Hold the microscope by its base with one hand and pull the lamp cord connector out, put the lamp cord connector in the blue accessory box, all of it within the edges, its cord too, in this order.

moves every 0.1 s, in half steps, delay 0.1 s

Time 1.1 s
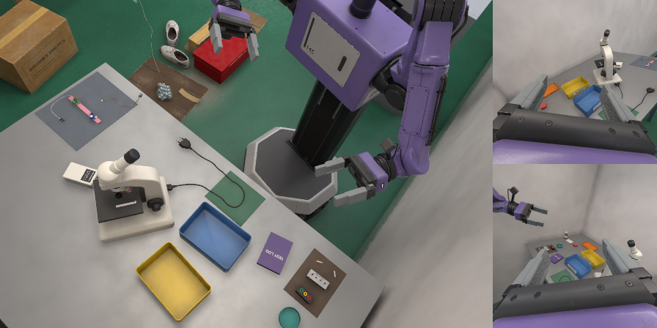C562 R515680420517507402409463482094e502683558 L568695339406514470477539589094e616626412

hold
B505500503
B517500512
B534501523
L493506492 B548501533
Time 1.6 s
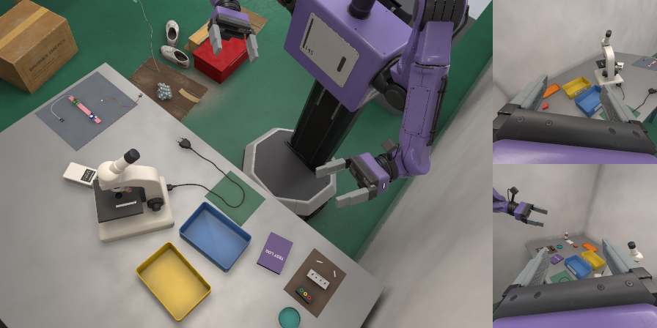C562 R514679417519507402409463480094e500683555 L569694337406514468475539589094e615626411

R491506486 L491508488 B556502537
B557502538
B551502535
B538501525
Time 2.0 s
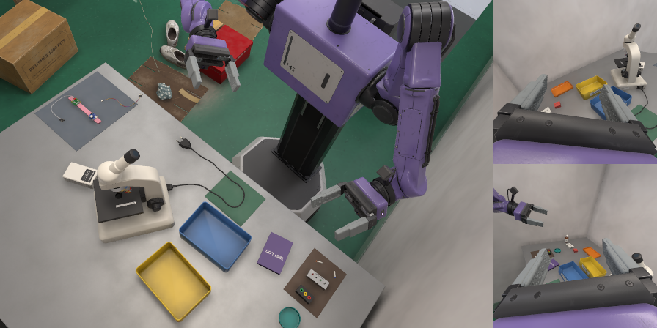C562 R503680391529507405412464471094e477683530 L565696317410515459467539586094e606626398

B521500514
R504496511 L504494508
hold
hold
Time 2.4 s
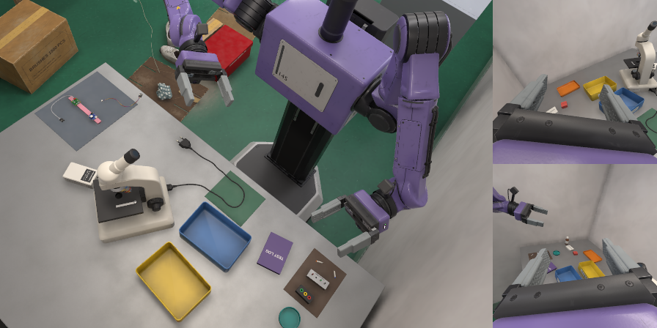C562 R500680382532507406413464467094e466683516 L566696310412514455464539585094e601626391

hold
hold
R491508496502502501500 L491508496503502500500
R484514498502504501493 L483512499506506499497
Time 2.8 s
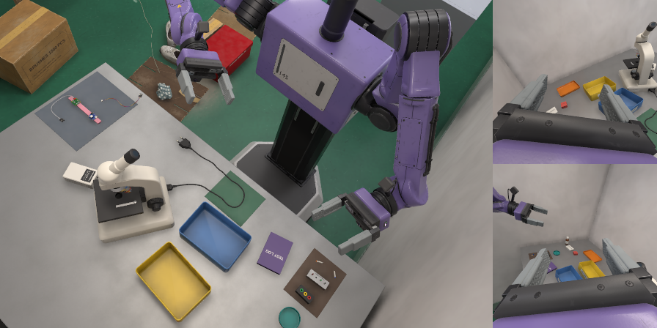C562 R500680383532507406413464467094e466683517 L566695311412514455463539585094e602626391

R468526496504508501500 L467524500511510496500
R449540488507510500490 L448538496516516495496
R426560481512516501500 L426556489523522493500e470520444
R407576477513520503488 L409570488530528490495e461530430
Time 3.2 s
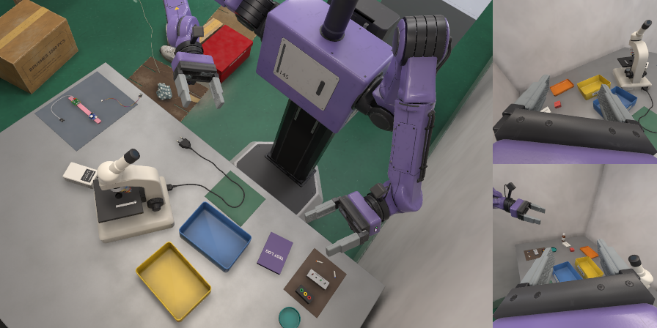C562 R495684382528510405412464470077e466684517 L560700311409519462470534589087e600627388

R394588474515524504500 L398578492535532487500e451538430
R384596474515526504489 L394580504539532485496e449542436
R377600474518526503500 L397574522541530479500e448538460
R373600476518526503489 L407564540542524474495e449530488
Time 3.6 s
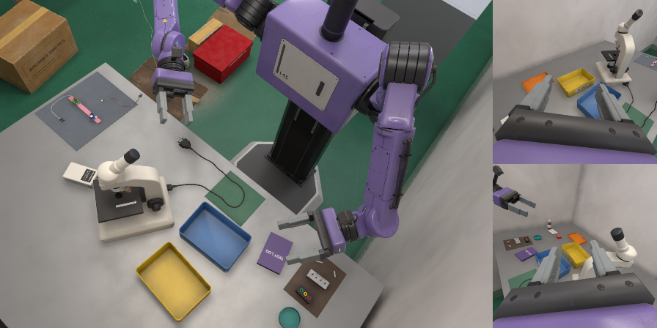C562 R478699377515518403409464479054e466682515 L543713309406531484489515598078e593632376

R373600476518528503500 L420548565546520467500e452516524
R375600480519528502489 L433536587545514461496e476498542
R376598481523526500500 L445524609544510456500e500480556
R381600482526524495489 L453518620542506452495e520472556
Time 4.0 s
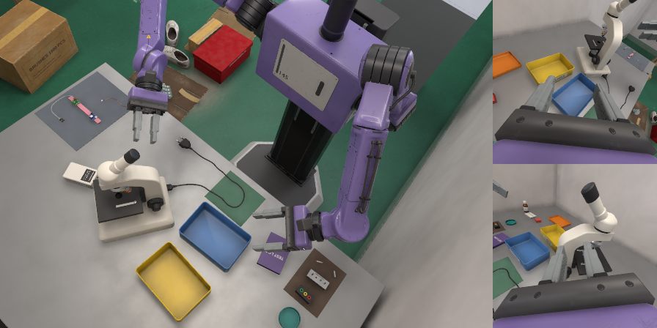C562 R457716373500528404407465490032e464675506 L529721320413550506501490599069e585636376

R389600483533520487500 L454520623536502452500e525474549
R395600485539518479489 L449528617528500456496e519482537
R402598490545516471500 L439542607518496463500e507492520
R409594494547514468490 L430554595507494470495e494502508
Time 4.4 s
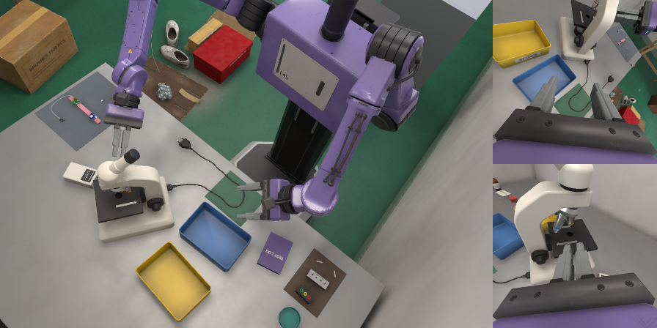C562 R438733370492547412404473494010e460678497 L521725341429568519496470595060e589632385

R426584494546510467500 L420570582494490478500e483510492
R441572495540508470500 L414582573485488483496e474520475
R455552496531506476500 L407588565480486487500e463530459
R467538497522504481500 L406592564476486489495e450544454
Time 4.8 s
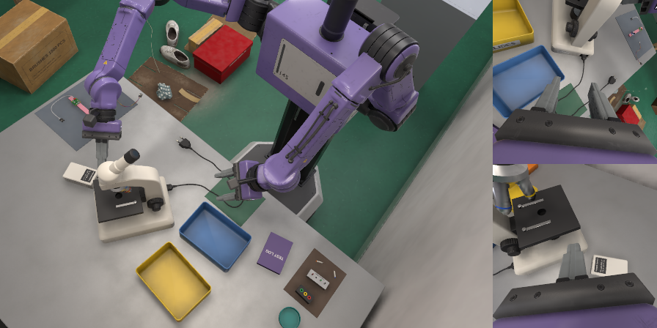C562 R426748369498568427400493496000e457684485 L507737354438578513487474596051e586633385

R480522500514504488500 L405590561473484489500e438556460
R490512500 L413586557474486491500e430562477
L438558541482490494500
L469530521
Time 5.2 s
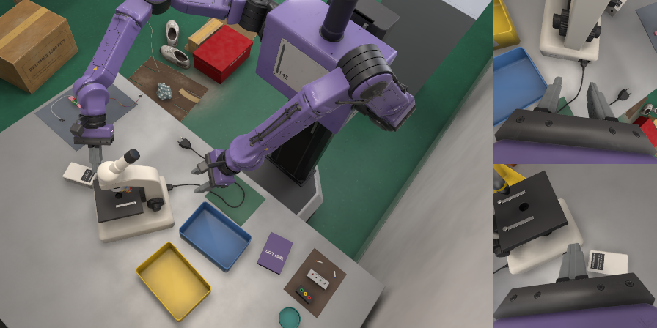C562 R422752369502574433400500497000e457685477 L491752364443582496477489597046e576641379

L487510507496498499496e493516487
L479520511493496500500e489528461
L463538522490494497500e472546461
L454544528488492496500e461554475
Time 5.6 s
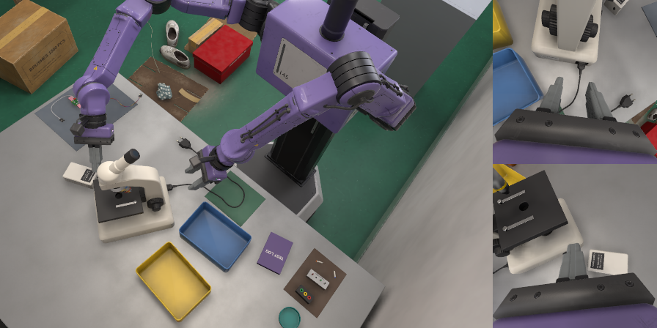C562 R422751369502574433400500497000e457685477 L487756367444582491475493597042e572646377

R497502500 L458538526489494494500e465548486
L472522517492496497500e479534489
L487510507e490522487
L496502502e497508490
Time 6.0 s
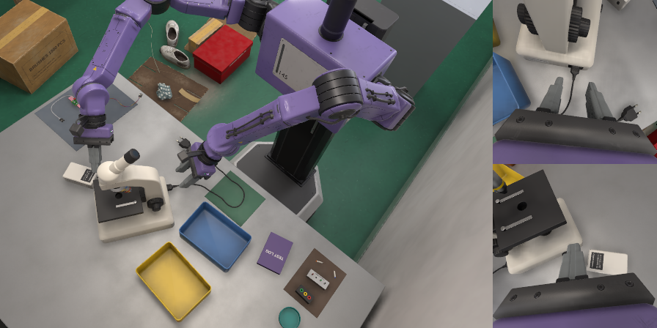C562 R422752369502574433400500497000e457685477 L481762371447583485472499596042e566654373

Le499504494
hold
hold
hold
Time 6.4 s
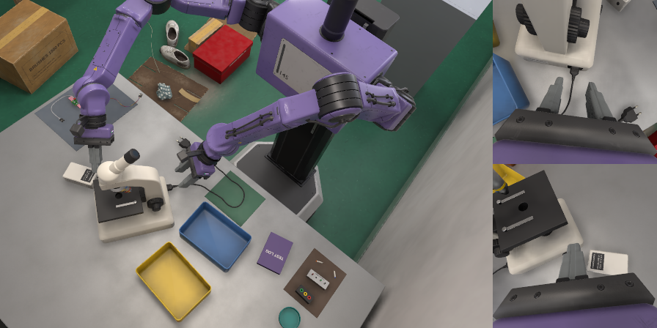C562 R422752369502574433400500497000e457685477 L480763371447583485472499596042e566655372

R502504491 L497506498e498508493
R503512482 L491514496e493520487
R506528466 L482530491e487538475
R505538454 L473540489497500500497e483552469
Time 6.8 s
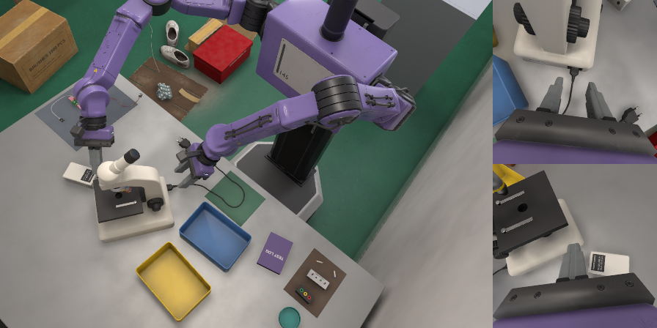C562 R422753367502574433400500497000e457686476 L479764371447583485472500596042e566656371

R507546445 L471546488e481562465
R507546445 L473544489499500502496e484560468
R505538454500500500500 L477536490e488552473
R504530468 L482528494e492542481
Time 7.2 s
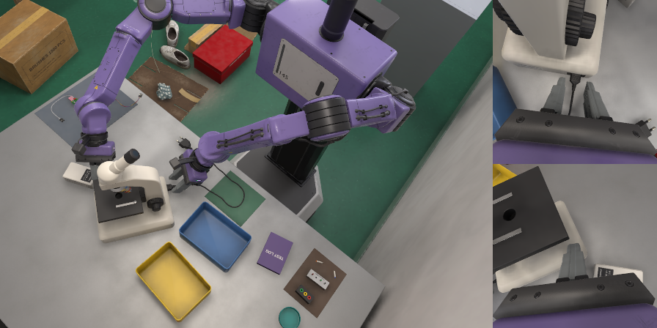C562 R423760358502574433400500497000e458690467 L475771369447583484472500596035e563665366

R503518480 L488518496e494530488
R500514490 L491512498
R499510494
R501512496 L498502499500498500465
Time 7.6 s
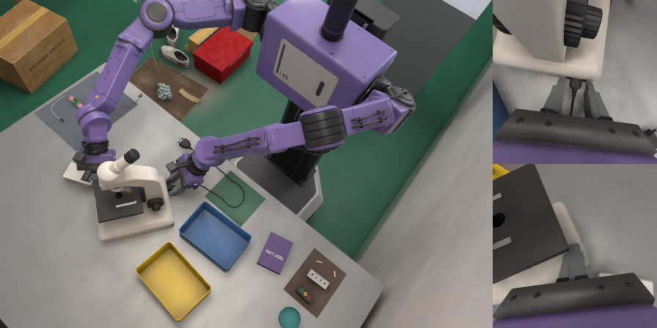C562 R424763355502574433400500497000e459694462 L473775368446583484472500596035e562671363

R501514496
R501516496
R500518497
hold
hold
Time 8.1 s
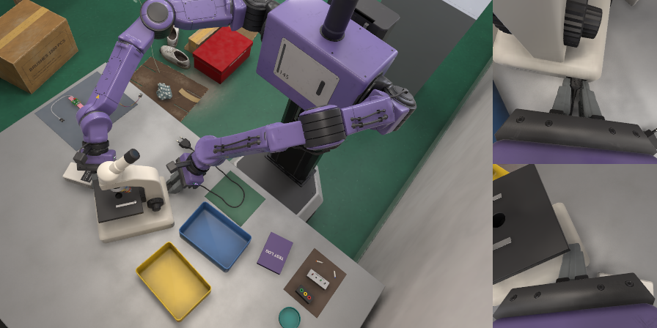C562 R424763355502574433400500497000e459694461 L473775368446583483471500596019e561672363

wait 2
L500502500
L503502500
L507500500
L513500503
R500518497 L521500506
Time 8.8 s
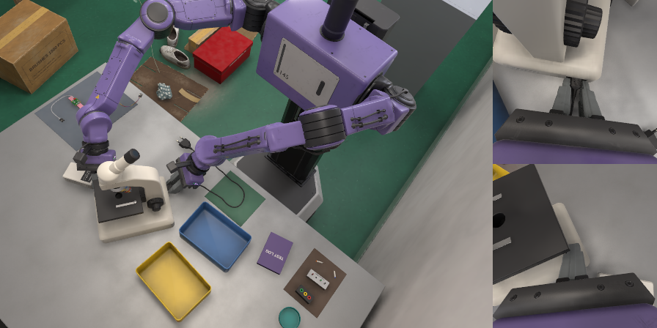C562 R424763355502574433400500497000e459694461 L473775368446582483471500596019e562672363

L530498507
L537496511
L541494512
L540486510
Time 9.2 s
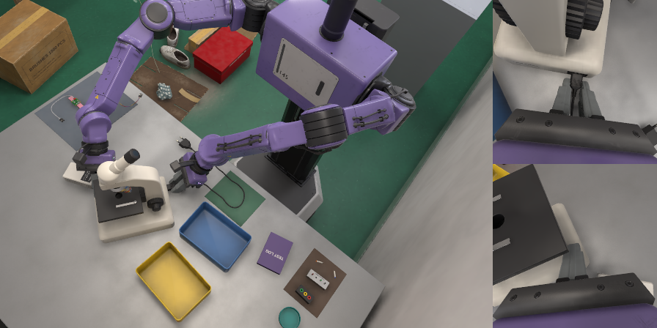C562 R424763354502574432400500497000e459694461 L476774369446582483471500596019e563670363

L540480510
L547460511
R502514501 L553438513
R501506508 L556416510e559416502
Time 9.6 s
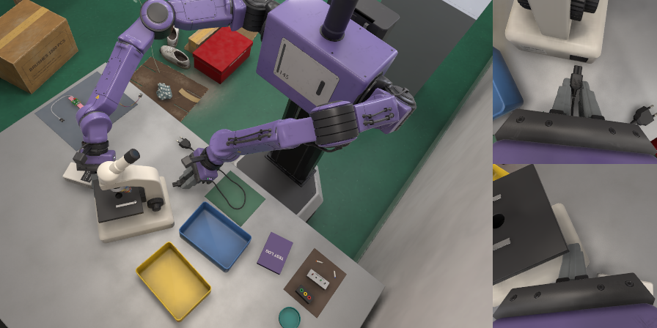C562 R424763354502574432400500497000e459694461 L484771372446583483471500596019e567664361

R501492518 L558400504501502498500e572408507
R500472536 L562388495
R501452548 L568380487500504497500
R510438556502496501500 L573376477
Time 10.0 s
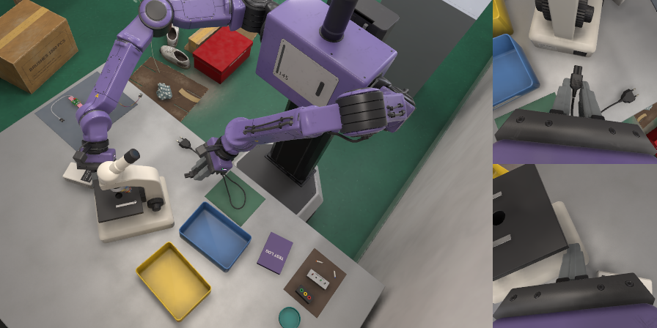C562 R424763356502574433400500497000e458693464 L493755372446583484471500596019e579650361

R527440556502492501510 L573374470500504497500
R556452553503482500509 L574374463501504498500
R582464550501476498510 L572374462501504498500
R608474550501468498500e503472568 L574374463501504498500
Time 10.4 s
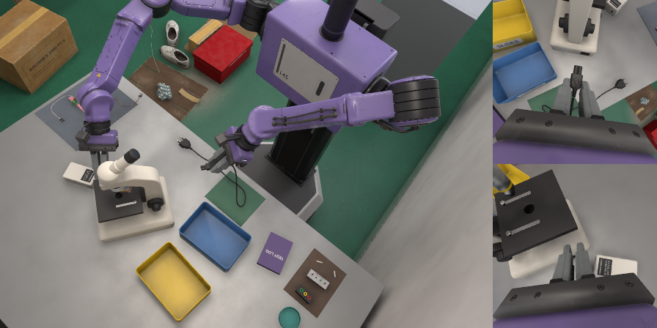C562 R427752366504575433400500494008e457685476 L505734368446583485473501596019e600638359

R625478550501464498507 L574372466501504498500
R635482550503460500500 L574372466501506498500e636534460
R638488550503458500506 L574374466e622558450
R638498547503458500500 L566388467500504497500e597568448
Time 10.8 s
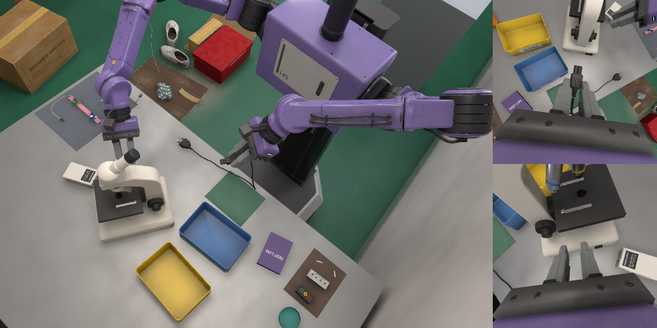C562 R446748375516575436403500475023e458681487 L518712362446583486476500597019e625639354

R637508544503458500506 L556404470500504497500e570562461
R637518542503458500500 L540432478e542544474
R637526542503458500507 L524454485e525528484
R635532540501460498500 L512476491501500498500
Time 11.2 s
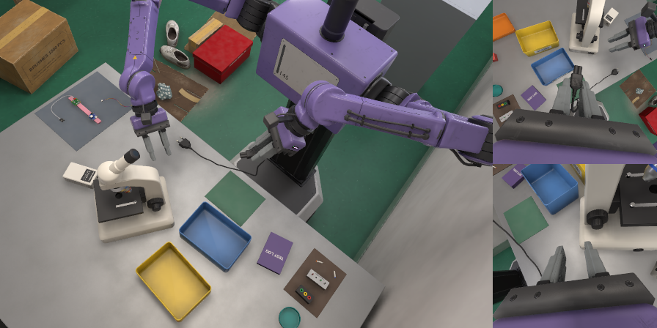C562 R469749382530576443412500453035e459681493 L528695357446583487478501598019e640649347

R634534539501460498504
R619532535501464498500
R599526528502470501500
R568518519502480501500
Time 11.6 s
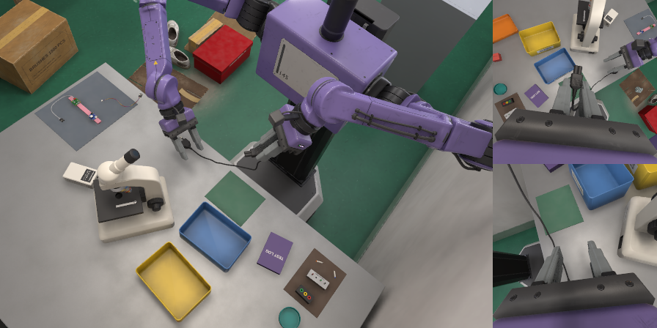C562 R491754389543576451425500434046e458682493 L530692356447584488478500598019e641651346

R543510513500488500500
R520504507501494498500
R508502503
hold
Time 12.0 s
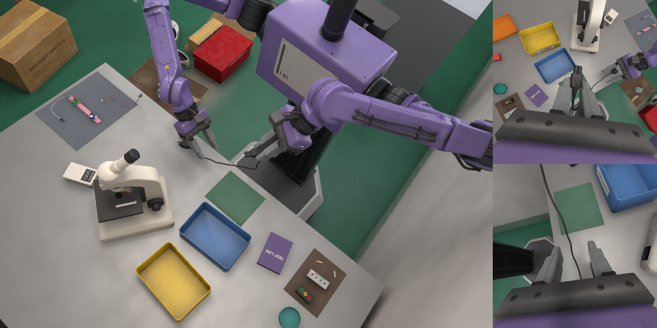C562 R500757392547577456431500427046e458682492 L530692356447584488478500598019e641651346

hold
hold
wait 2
R507504498500498500500
R518510493500496500500
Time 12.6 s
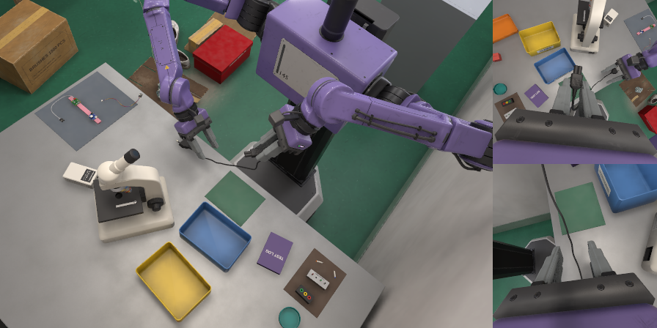C562 R501757392547577456432501427046e458682491 L530692356447584488478500598019e641651346

R534522488500494500500
R545532481500492500487
R547540478500492500500
R544544476500494500493
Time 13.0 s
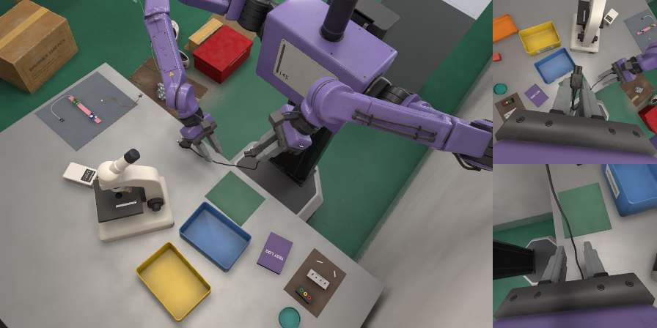C562 R506761390549577458434501425033e458682486 L530692356447584488478500598019e641651346

R534540478
R525532484
R513518490
hold
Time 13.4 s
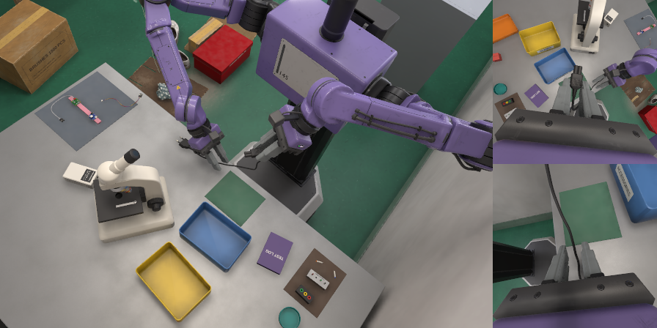C562 R512767386549577460436501423026e457684477 L529692356447584488478500598019e641651346

R501502498
hold
R500500500500500500474
R500500500
hold
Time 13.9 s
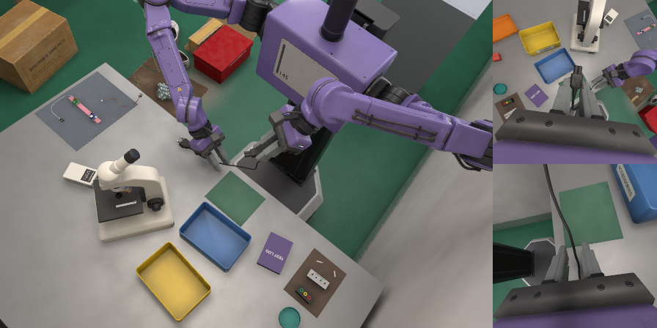C562 R512768386549577459436501423012e457684476 L529692356447584488478500598019e641651346

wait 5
R499494502
R498488503
R492476507
R488466509
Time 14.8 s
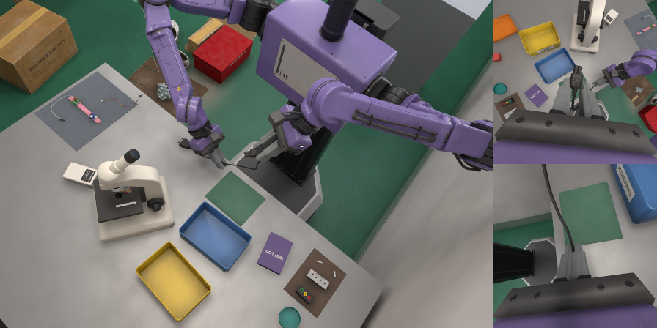C562 R512767386549577459436501423003e457684476 L529692356447584488478500598019e641651346

R483450512
R481436515e504476544 L501500498
R478420519e506474555 L500500493
R475406519e509472557 L501500486
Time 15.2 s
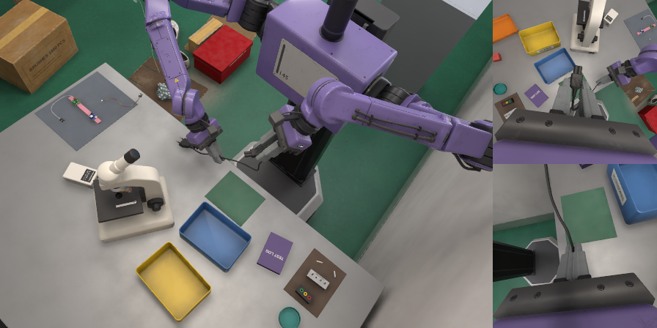C562 R509760388549577459436501424003e458681482 L529692356447584488478500598019e641651346

R473390519e511474564 L503500477500498500500
R474380518500500500500e515472559 L501500468
R477376510500502500500 L503500460500498497500
R482380501500504500500 L505500451500498497500
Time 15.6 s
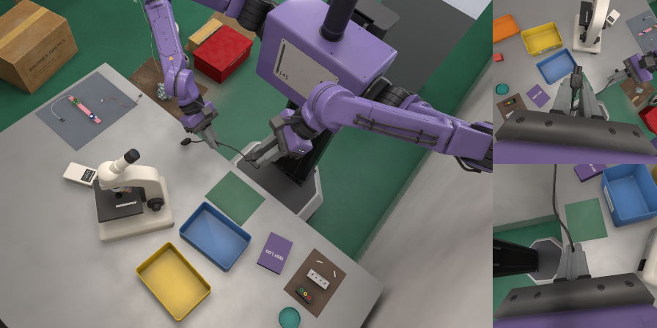C562 R505742391549577459435500424003e459677492 L530692353447584488478500597019e642652345

R489390481500508500500 L505500444500496497500
R497400465500512500500 L505500438
R505416444500516500500 L504498435500496500500
R511428426500520500500 L504500435
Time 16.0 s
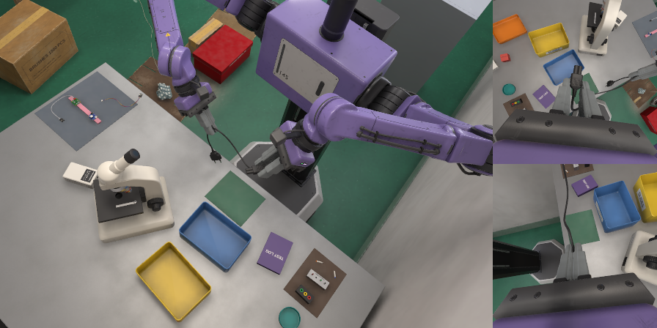C562 R503723389547577457432500426003e462671495 L530692344448585487476500597019e642654344

R516444407500526500500 L504500435500496500500
R521458390498532499500 L506500436500496497500
R526474374498536499500 L506500436
R530484362498540499500e545440381 L506498436
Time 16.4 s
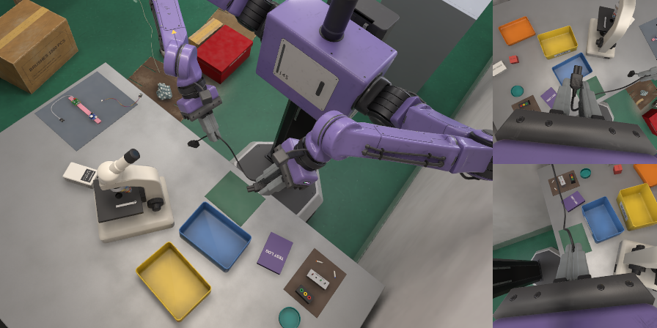C562 R505713375541577451423501436003e464663483 L531692333449585486474500597019e643656343

R533490354497542500500 L503498437500496500500
R535492353499542502500 L505500438500496500500
R532498359499540502500 L504500442
R528502371497538500500 L504500448501498498500
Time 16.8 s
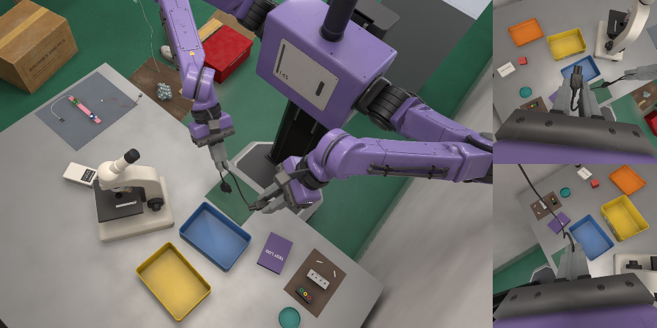C562 R510710352529577444410501456003e473653463 L532692323450585486473500596019e642657341

R525508385497534500500 L503498457
R521510403497530500500 L501500466498498499500
R516512419499524502500 L501500476498498499500
R513514437499520502500 L501498483
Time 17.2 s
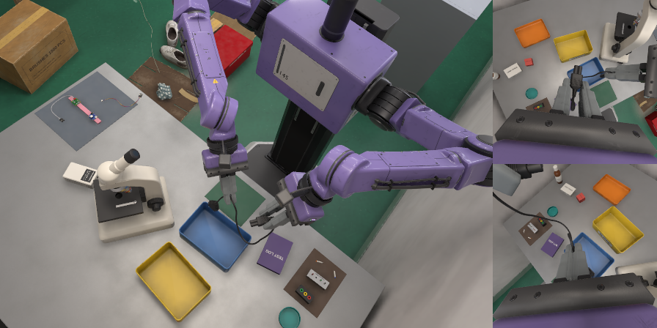C562 R515711331517577439403501474003e485651444 L533692315451586486472500596019e641658341

R508514453499514502500
R506516469497510500500
R501514483
R500512493
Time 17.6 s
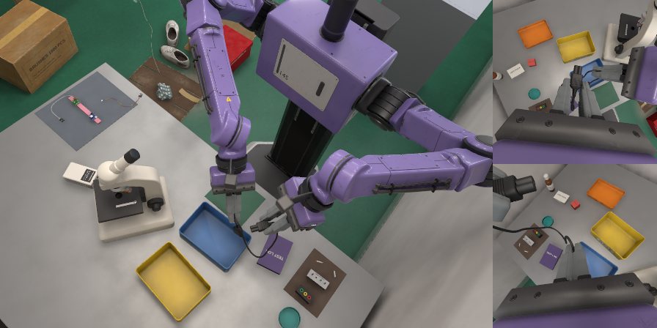C562 R517713322511577437401501484003e492652436 L533692312451586485471500596019e640658340

R498508499
R500504500
hold
hold
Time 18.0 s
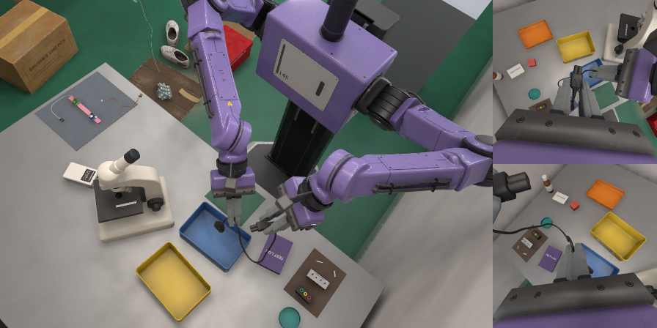C562 R517715321510577437401501485003e493653435 L533692312451586485471500596019e640658340

hold
hold
hold
hold
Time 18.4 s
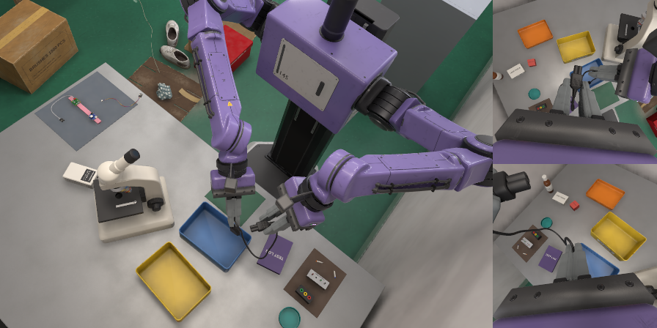C562 R517715321510577437401501485003e493653435 L533692312451586485471500596019e640658340

hold
hold
hold
hold
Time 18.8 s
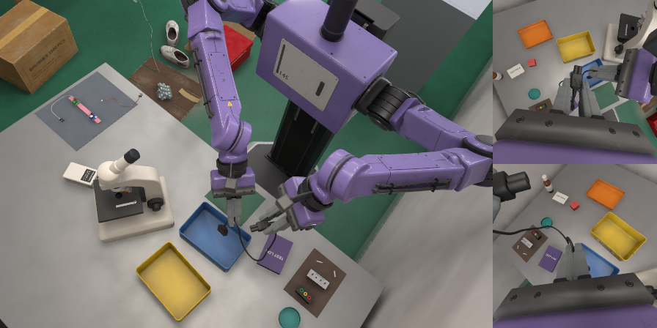C562 R517715321510577437401501485003e493653435 L533692312451586485471500596019e640658340

hold
hold
hold
hold
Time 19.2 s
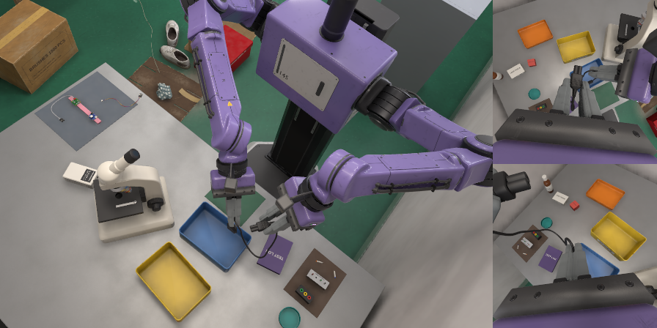C562 R517715321510577437401501485003e493653435 L533692312451586485471500596019e640658340

hold
hold
hold
hold
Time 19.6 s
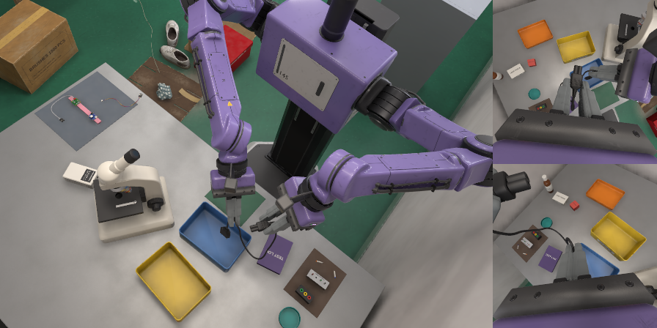C562 R517715321510577437401501485003e493653435 L533692312451586485471500596019e640658340

hold
hold
hold
hold
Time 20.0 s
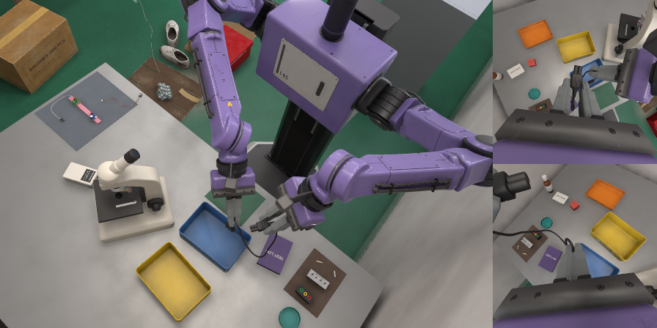C562 R517715321510577437401501485003e493653435 L533692312451586485471500596019e640658340

hold
hold
hold
hold
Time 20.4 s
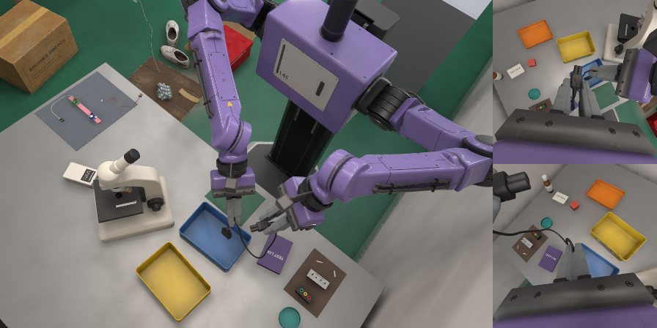C562 R517715321510577437401501485003e493653435 L533692312451586485471500596019e640658340

hold
hold
hold
hold
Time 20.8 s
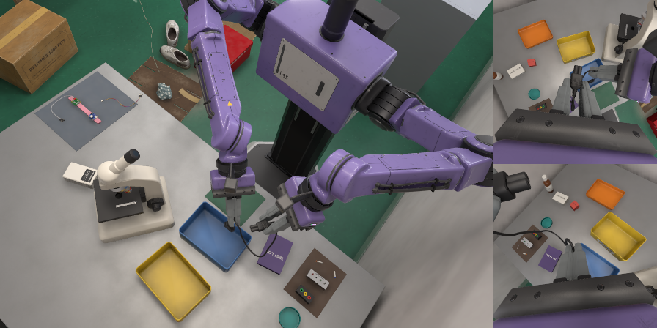C562 R517715321510577437401501485003e493653435 L533692312451586485471500596019e640658340

hold
hold
hold
hold
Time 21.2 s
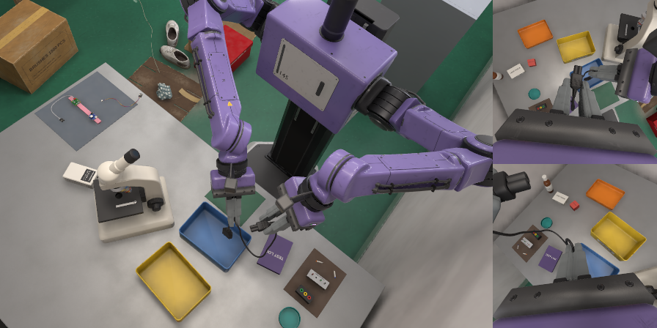C562 R517715321510577437401501485003e493653435 L533692312451586485471500596019e640658340

hold
hold
hold
hold
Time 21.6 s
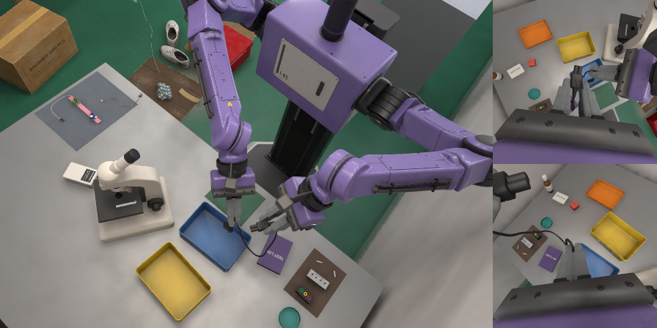C562 R517715321510577437401501485003e493653435 L533692312451586485471500596019e640658340

hold
hold
hold
hold
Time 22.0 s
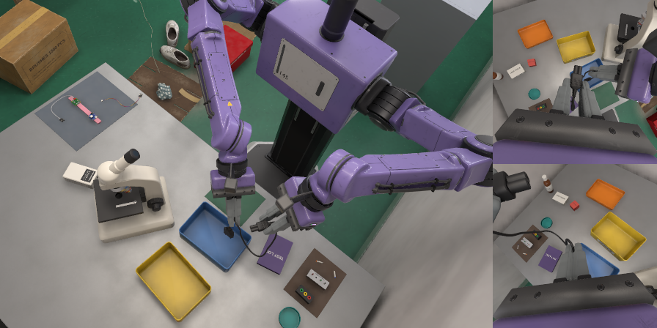C562 R517715321510577437401501485003e493653435 L533692312451586485471500596019e640658340

hold
hold
hold
hold
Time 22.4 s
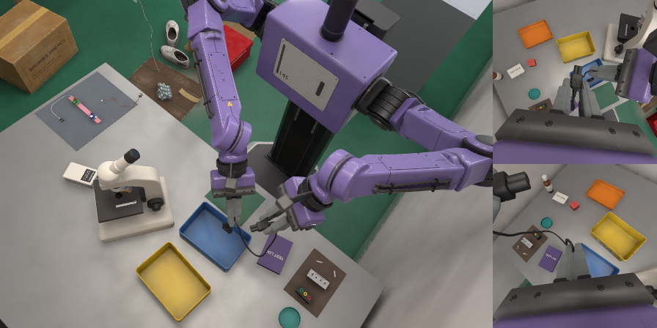C562 R517715321510577437401501485003e493653435 L533692312451586485471500596019e640658340

hold
R500508500500502500500 L500502500
R503516500e509496494
R504534498500504500500 L500506500
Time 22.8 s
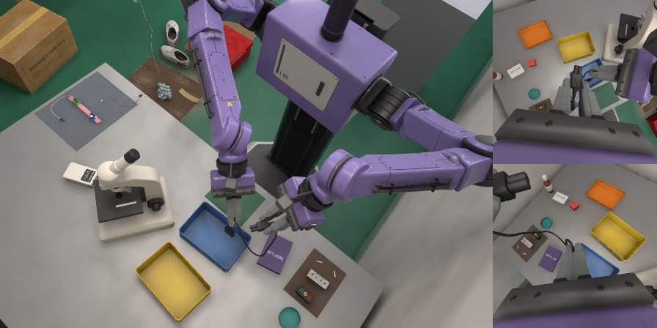C562 R517715321510577437401501485003e493653435 L533692312451586485471500596019e640658340

R505550496500504500500 L500506500
R505566496502506501500 L502510501
R505574496502506501500 L499510502
R497574500502506501500 L495512504
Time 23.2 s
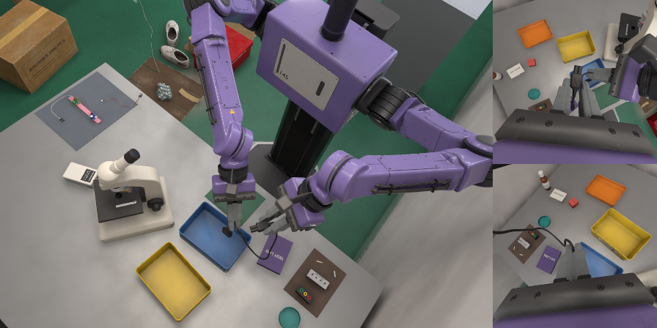C562 R518722320509577437401501487003e495654433 L533693312451586485471501596019e640658340

R487572507504504501500 L490512507
R472566514507502500500 L481514511500502500500
R460562520510502500500 L475514516
R453558525512500501500 L471512518501502498500
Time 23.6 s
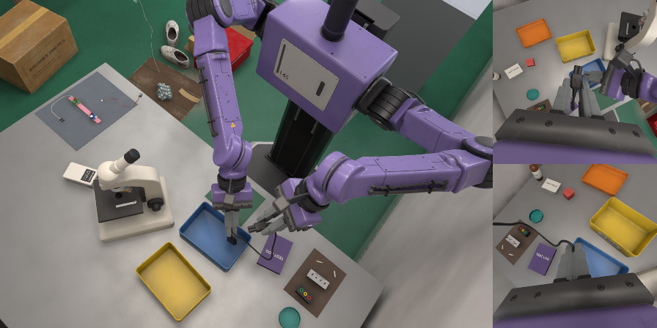C562 R517735321506578438401500490003e496657430 L532695313451586485471500596019e640658340

R449556527512500501500e476522502 L471512518501502498500
R449556527512500501500 L472512517
R451554525512500501500 L474514518500504500500
R453556525512500501500 L472514517500504500500
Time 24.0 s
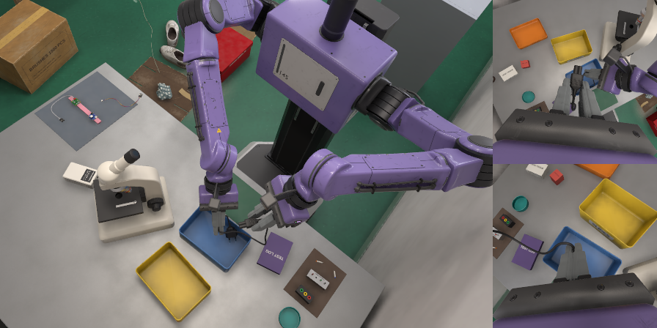C562 R509744325506582443401500490003e491661430 L527698316452587486472500596019e635657339

R457556520512500501500 L471518518501504498500
R467560517512500501500 L468524519501504498500
R474560511512500501500 L468530519501504498500
R482560507512500501500 L468536519500504497500
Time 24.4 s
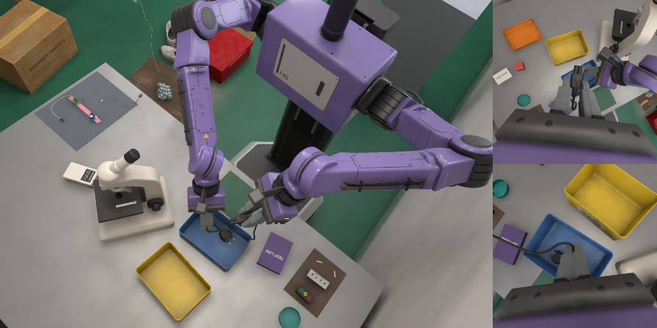C562 R501754328506586449401500490003e487667429 L522701319452587487474500597019e631656339

R488560503509500502500 L468540519500504497500
R492560501509500502500 L468540519500506497500
R492558501509502502500 L471538518501506498500
R494548501 L475532516501504498500
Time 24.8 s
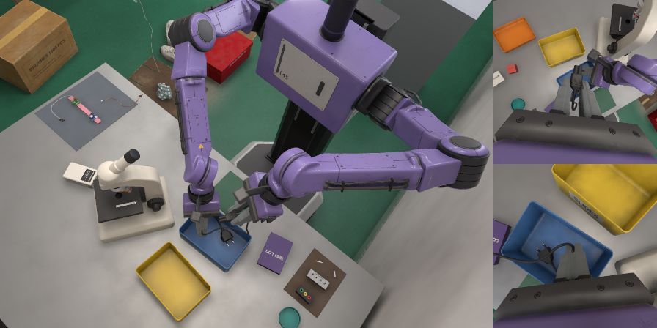C562 R499764329505589454401500490003e487674427 L516707322453588488477501597019e625657338

R494536501506500502500 L480524513501502498500
R497522500 L488516509
R499512502503500500500 L494508505
hold
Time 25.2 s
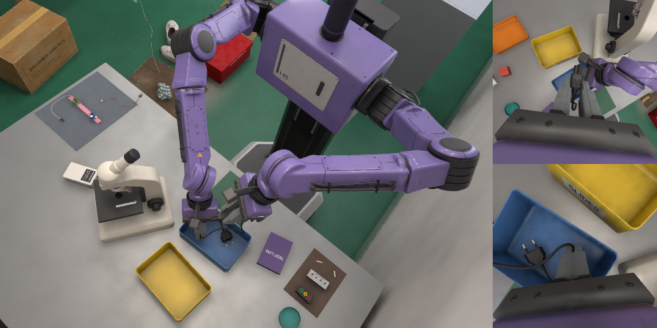C562 R498772329504591458401500490003e487679424 L512712324454588490479500598019e621657337

hold
hold
R500500500500500500515
hold
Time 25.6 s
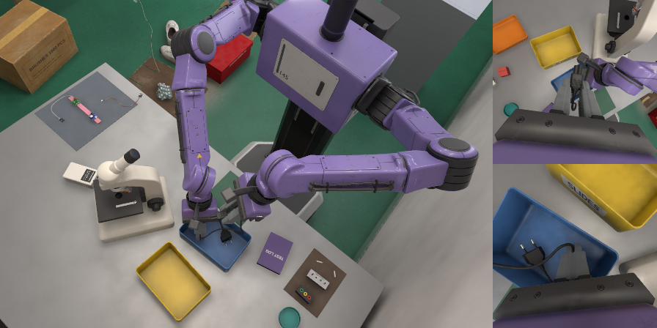C562 R498772329504591458400500490003e487679424 L512712324454588490479500598019e621657337

hold
hold
hold
R500496500
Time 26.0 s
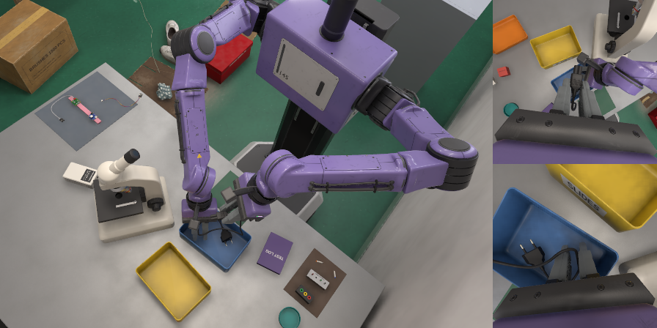C562 R497772329504591458400500490018e487679424 L512712324454588490479500598019e621657337

R500490503
R499474512
R497458520e495456519
R497438530
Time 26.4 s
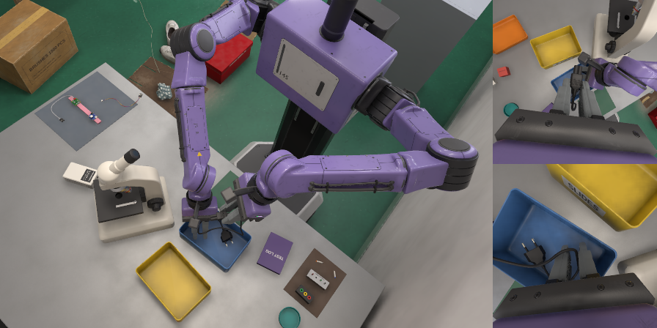C562 R497770330504591458400500490018e487678425 L512712324454588490479500598019e621657337

R494426538498500499500
R487418553494498498500 L496504502500502500500
R479416567488496499500 L490514503500504500500
R467416583484496498500 L478528506499508502500
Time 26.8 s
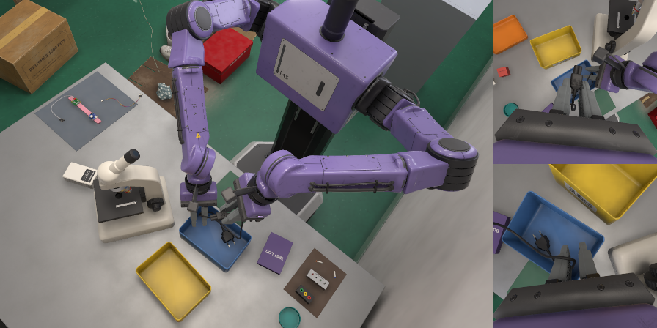C562 R496758337505590456401500490018e485667431 L512713324454588490479500598019e621657337

R461416594480494497500 L467542507498512503500
R459416597478494496500e455442634 L457554510499516504500
R463418595478494496500e460456638 L453562509499518504500
R469432580482496497500e469472620 L456570512499516504500
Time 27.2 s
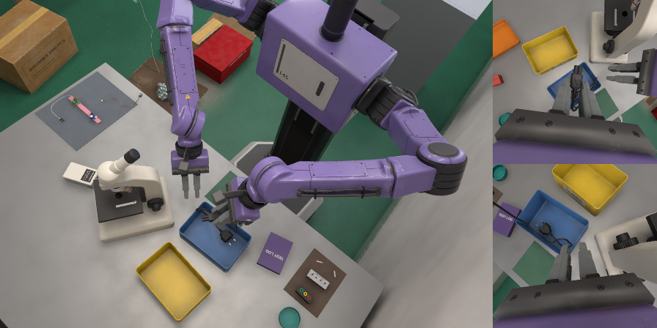C562 R490743352507584446401500487018e477655451 L506720325452588493486500599019e617660336

R478450561487496497500 L464574510499516504500
R488472536 L474582511499514504500
R493486515 L484586511500514503500
R498496503500500500500 L490588510502512501500
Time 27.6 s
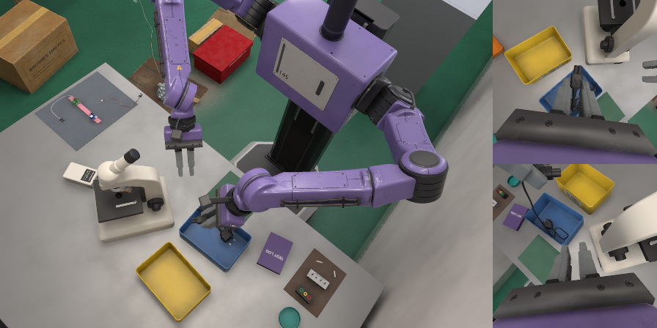C562 R486735362510579440401500485018e472652468 L500733328450587497496501600019e610666333

L493590512500512500500
L495588514498512499500
L497588518498512499500
R499500502 L499586517500512497500
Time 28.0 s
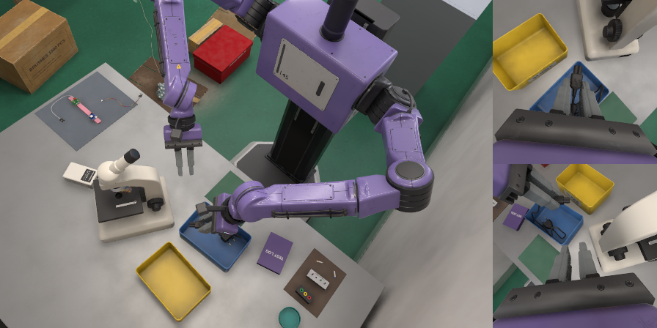C562 R486735362509579440401500485018e472652469 L499748329451587501503501600019e606673331

L499584517501512496500
L502576514499510494500
L500568513
L501558511500504497500
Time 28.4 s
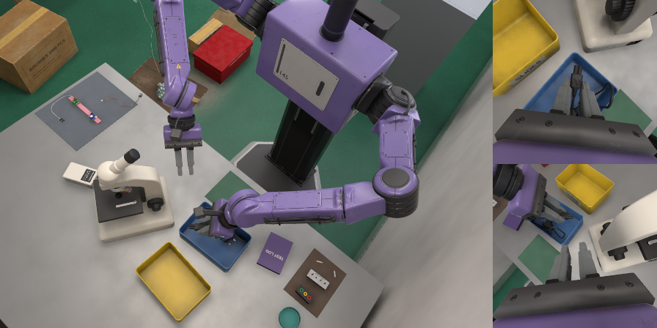C562 R486735362509579440401500485018e472652469 L499762332453588504510500600019e602679330

L501548508500502497500
L501536506
L502526504
hold
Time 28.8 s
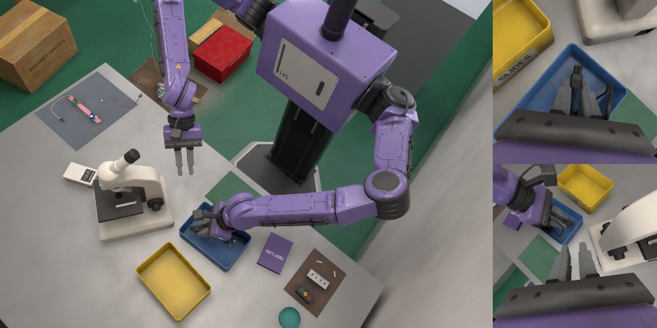C562 R486735362509579440401500485018e472652469 L499770334455589505511500599019e599683330

L502506501
hold
hold
L500504500e493498502
L500506500500500500511e493498502
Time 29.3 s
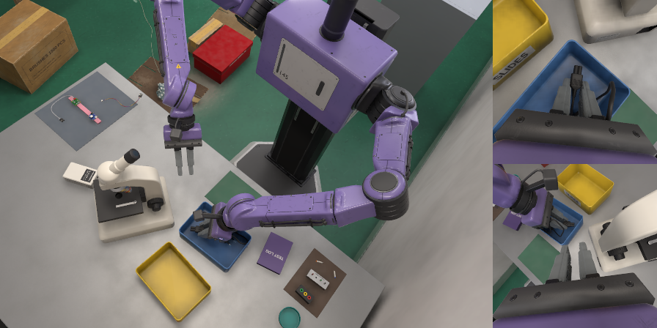C562 R486735362509579440401500485018e472652469 L499771334454589505511500599019e599684330

L500508500
hold
hold
hold
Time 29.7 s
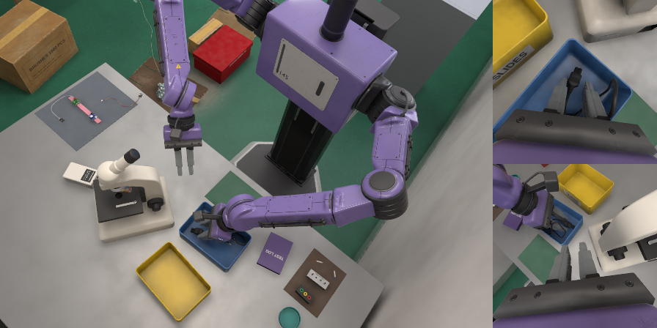C562 R486735362509579440401500485018e472652469 L499773334455589505511500599030e598684331

L500498500
L501494498
L505482496
L510468493
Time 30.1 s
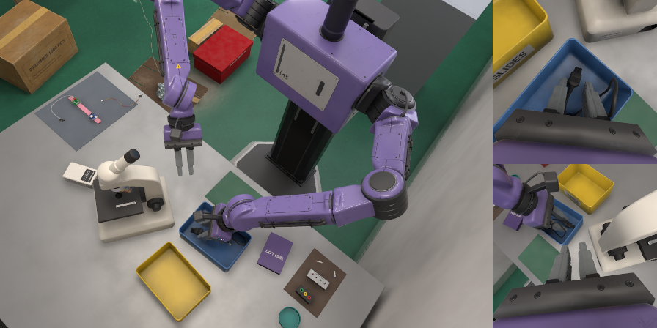C562 R486735362509579440401500485018e472652469 L499772334455589505511500599030e598684331

L515452487
L521440479
L529426469
L535420464
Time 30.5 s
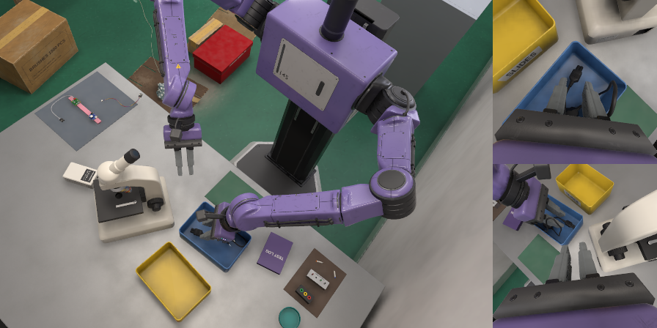C562 R486735362509579440401500485018e472652469 L501765332454589504511501599030e602681330

L545410461
L555404461
L565396464
L571396466
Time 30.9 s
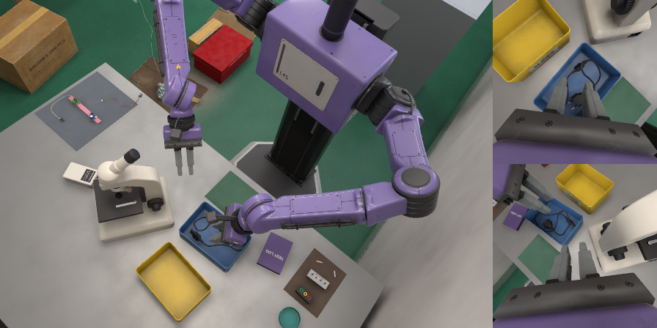C562 R486735362510579440401501485018e472652469 L508751325454589504511501599030e613675330

L566408470
L554426476
L534454486
L516476492
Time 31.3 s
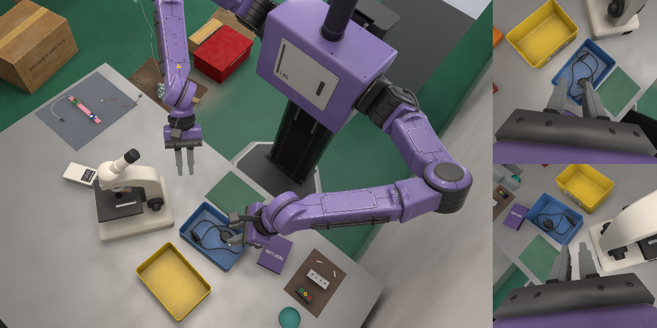C562 R486735362509579440401500485018e472652469 L520735320454589504511501599030e626671331

L507492498
hold
hold
L500500500
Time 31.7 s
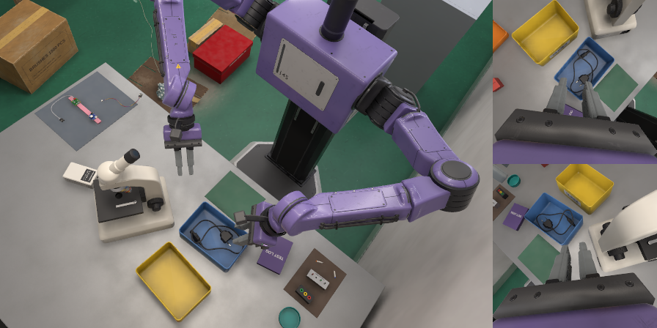C562 R486735362509579440401501485018e472652469 L522732319454589504511501599030e628670331

hold
hold
hold
hold
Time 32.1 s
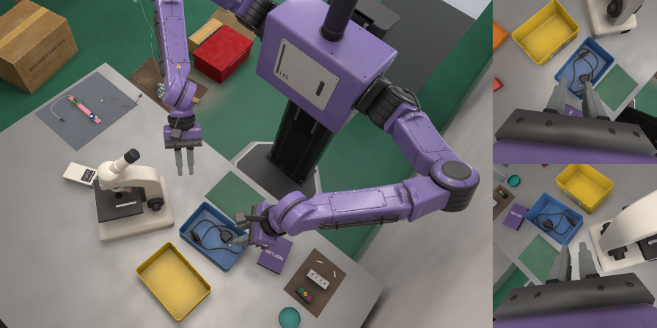C562 R486735362509579440401500485018e472652469 L522732319455589504511500599030e628670331

hold
hold
hold
hold
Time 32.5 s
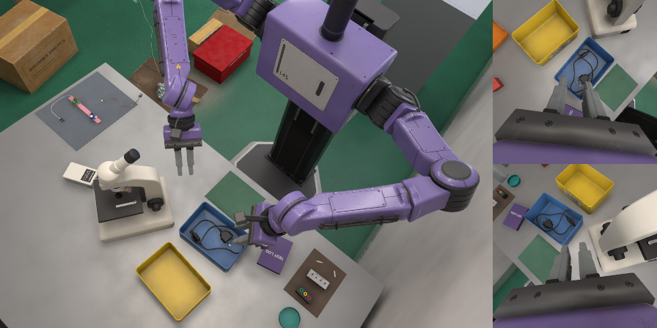C562 R486735362509579440401500485018e472652469 L522732319455589504511500599030e628670331

done
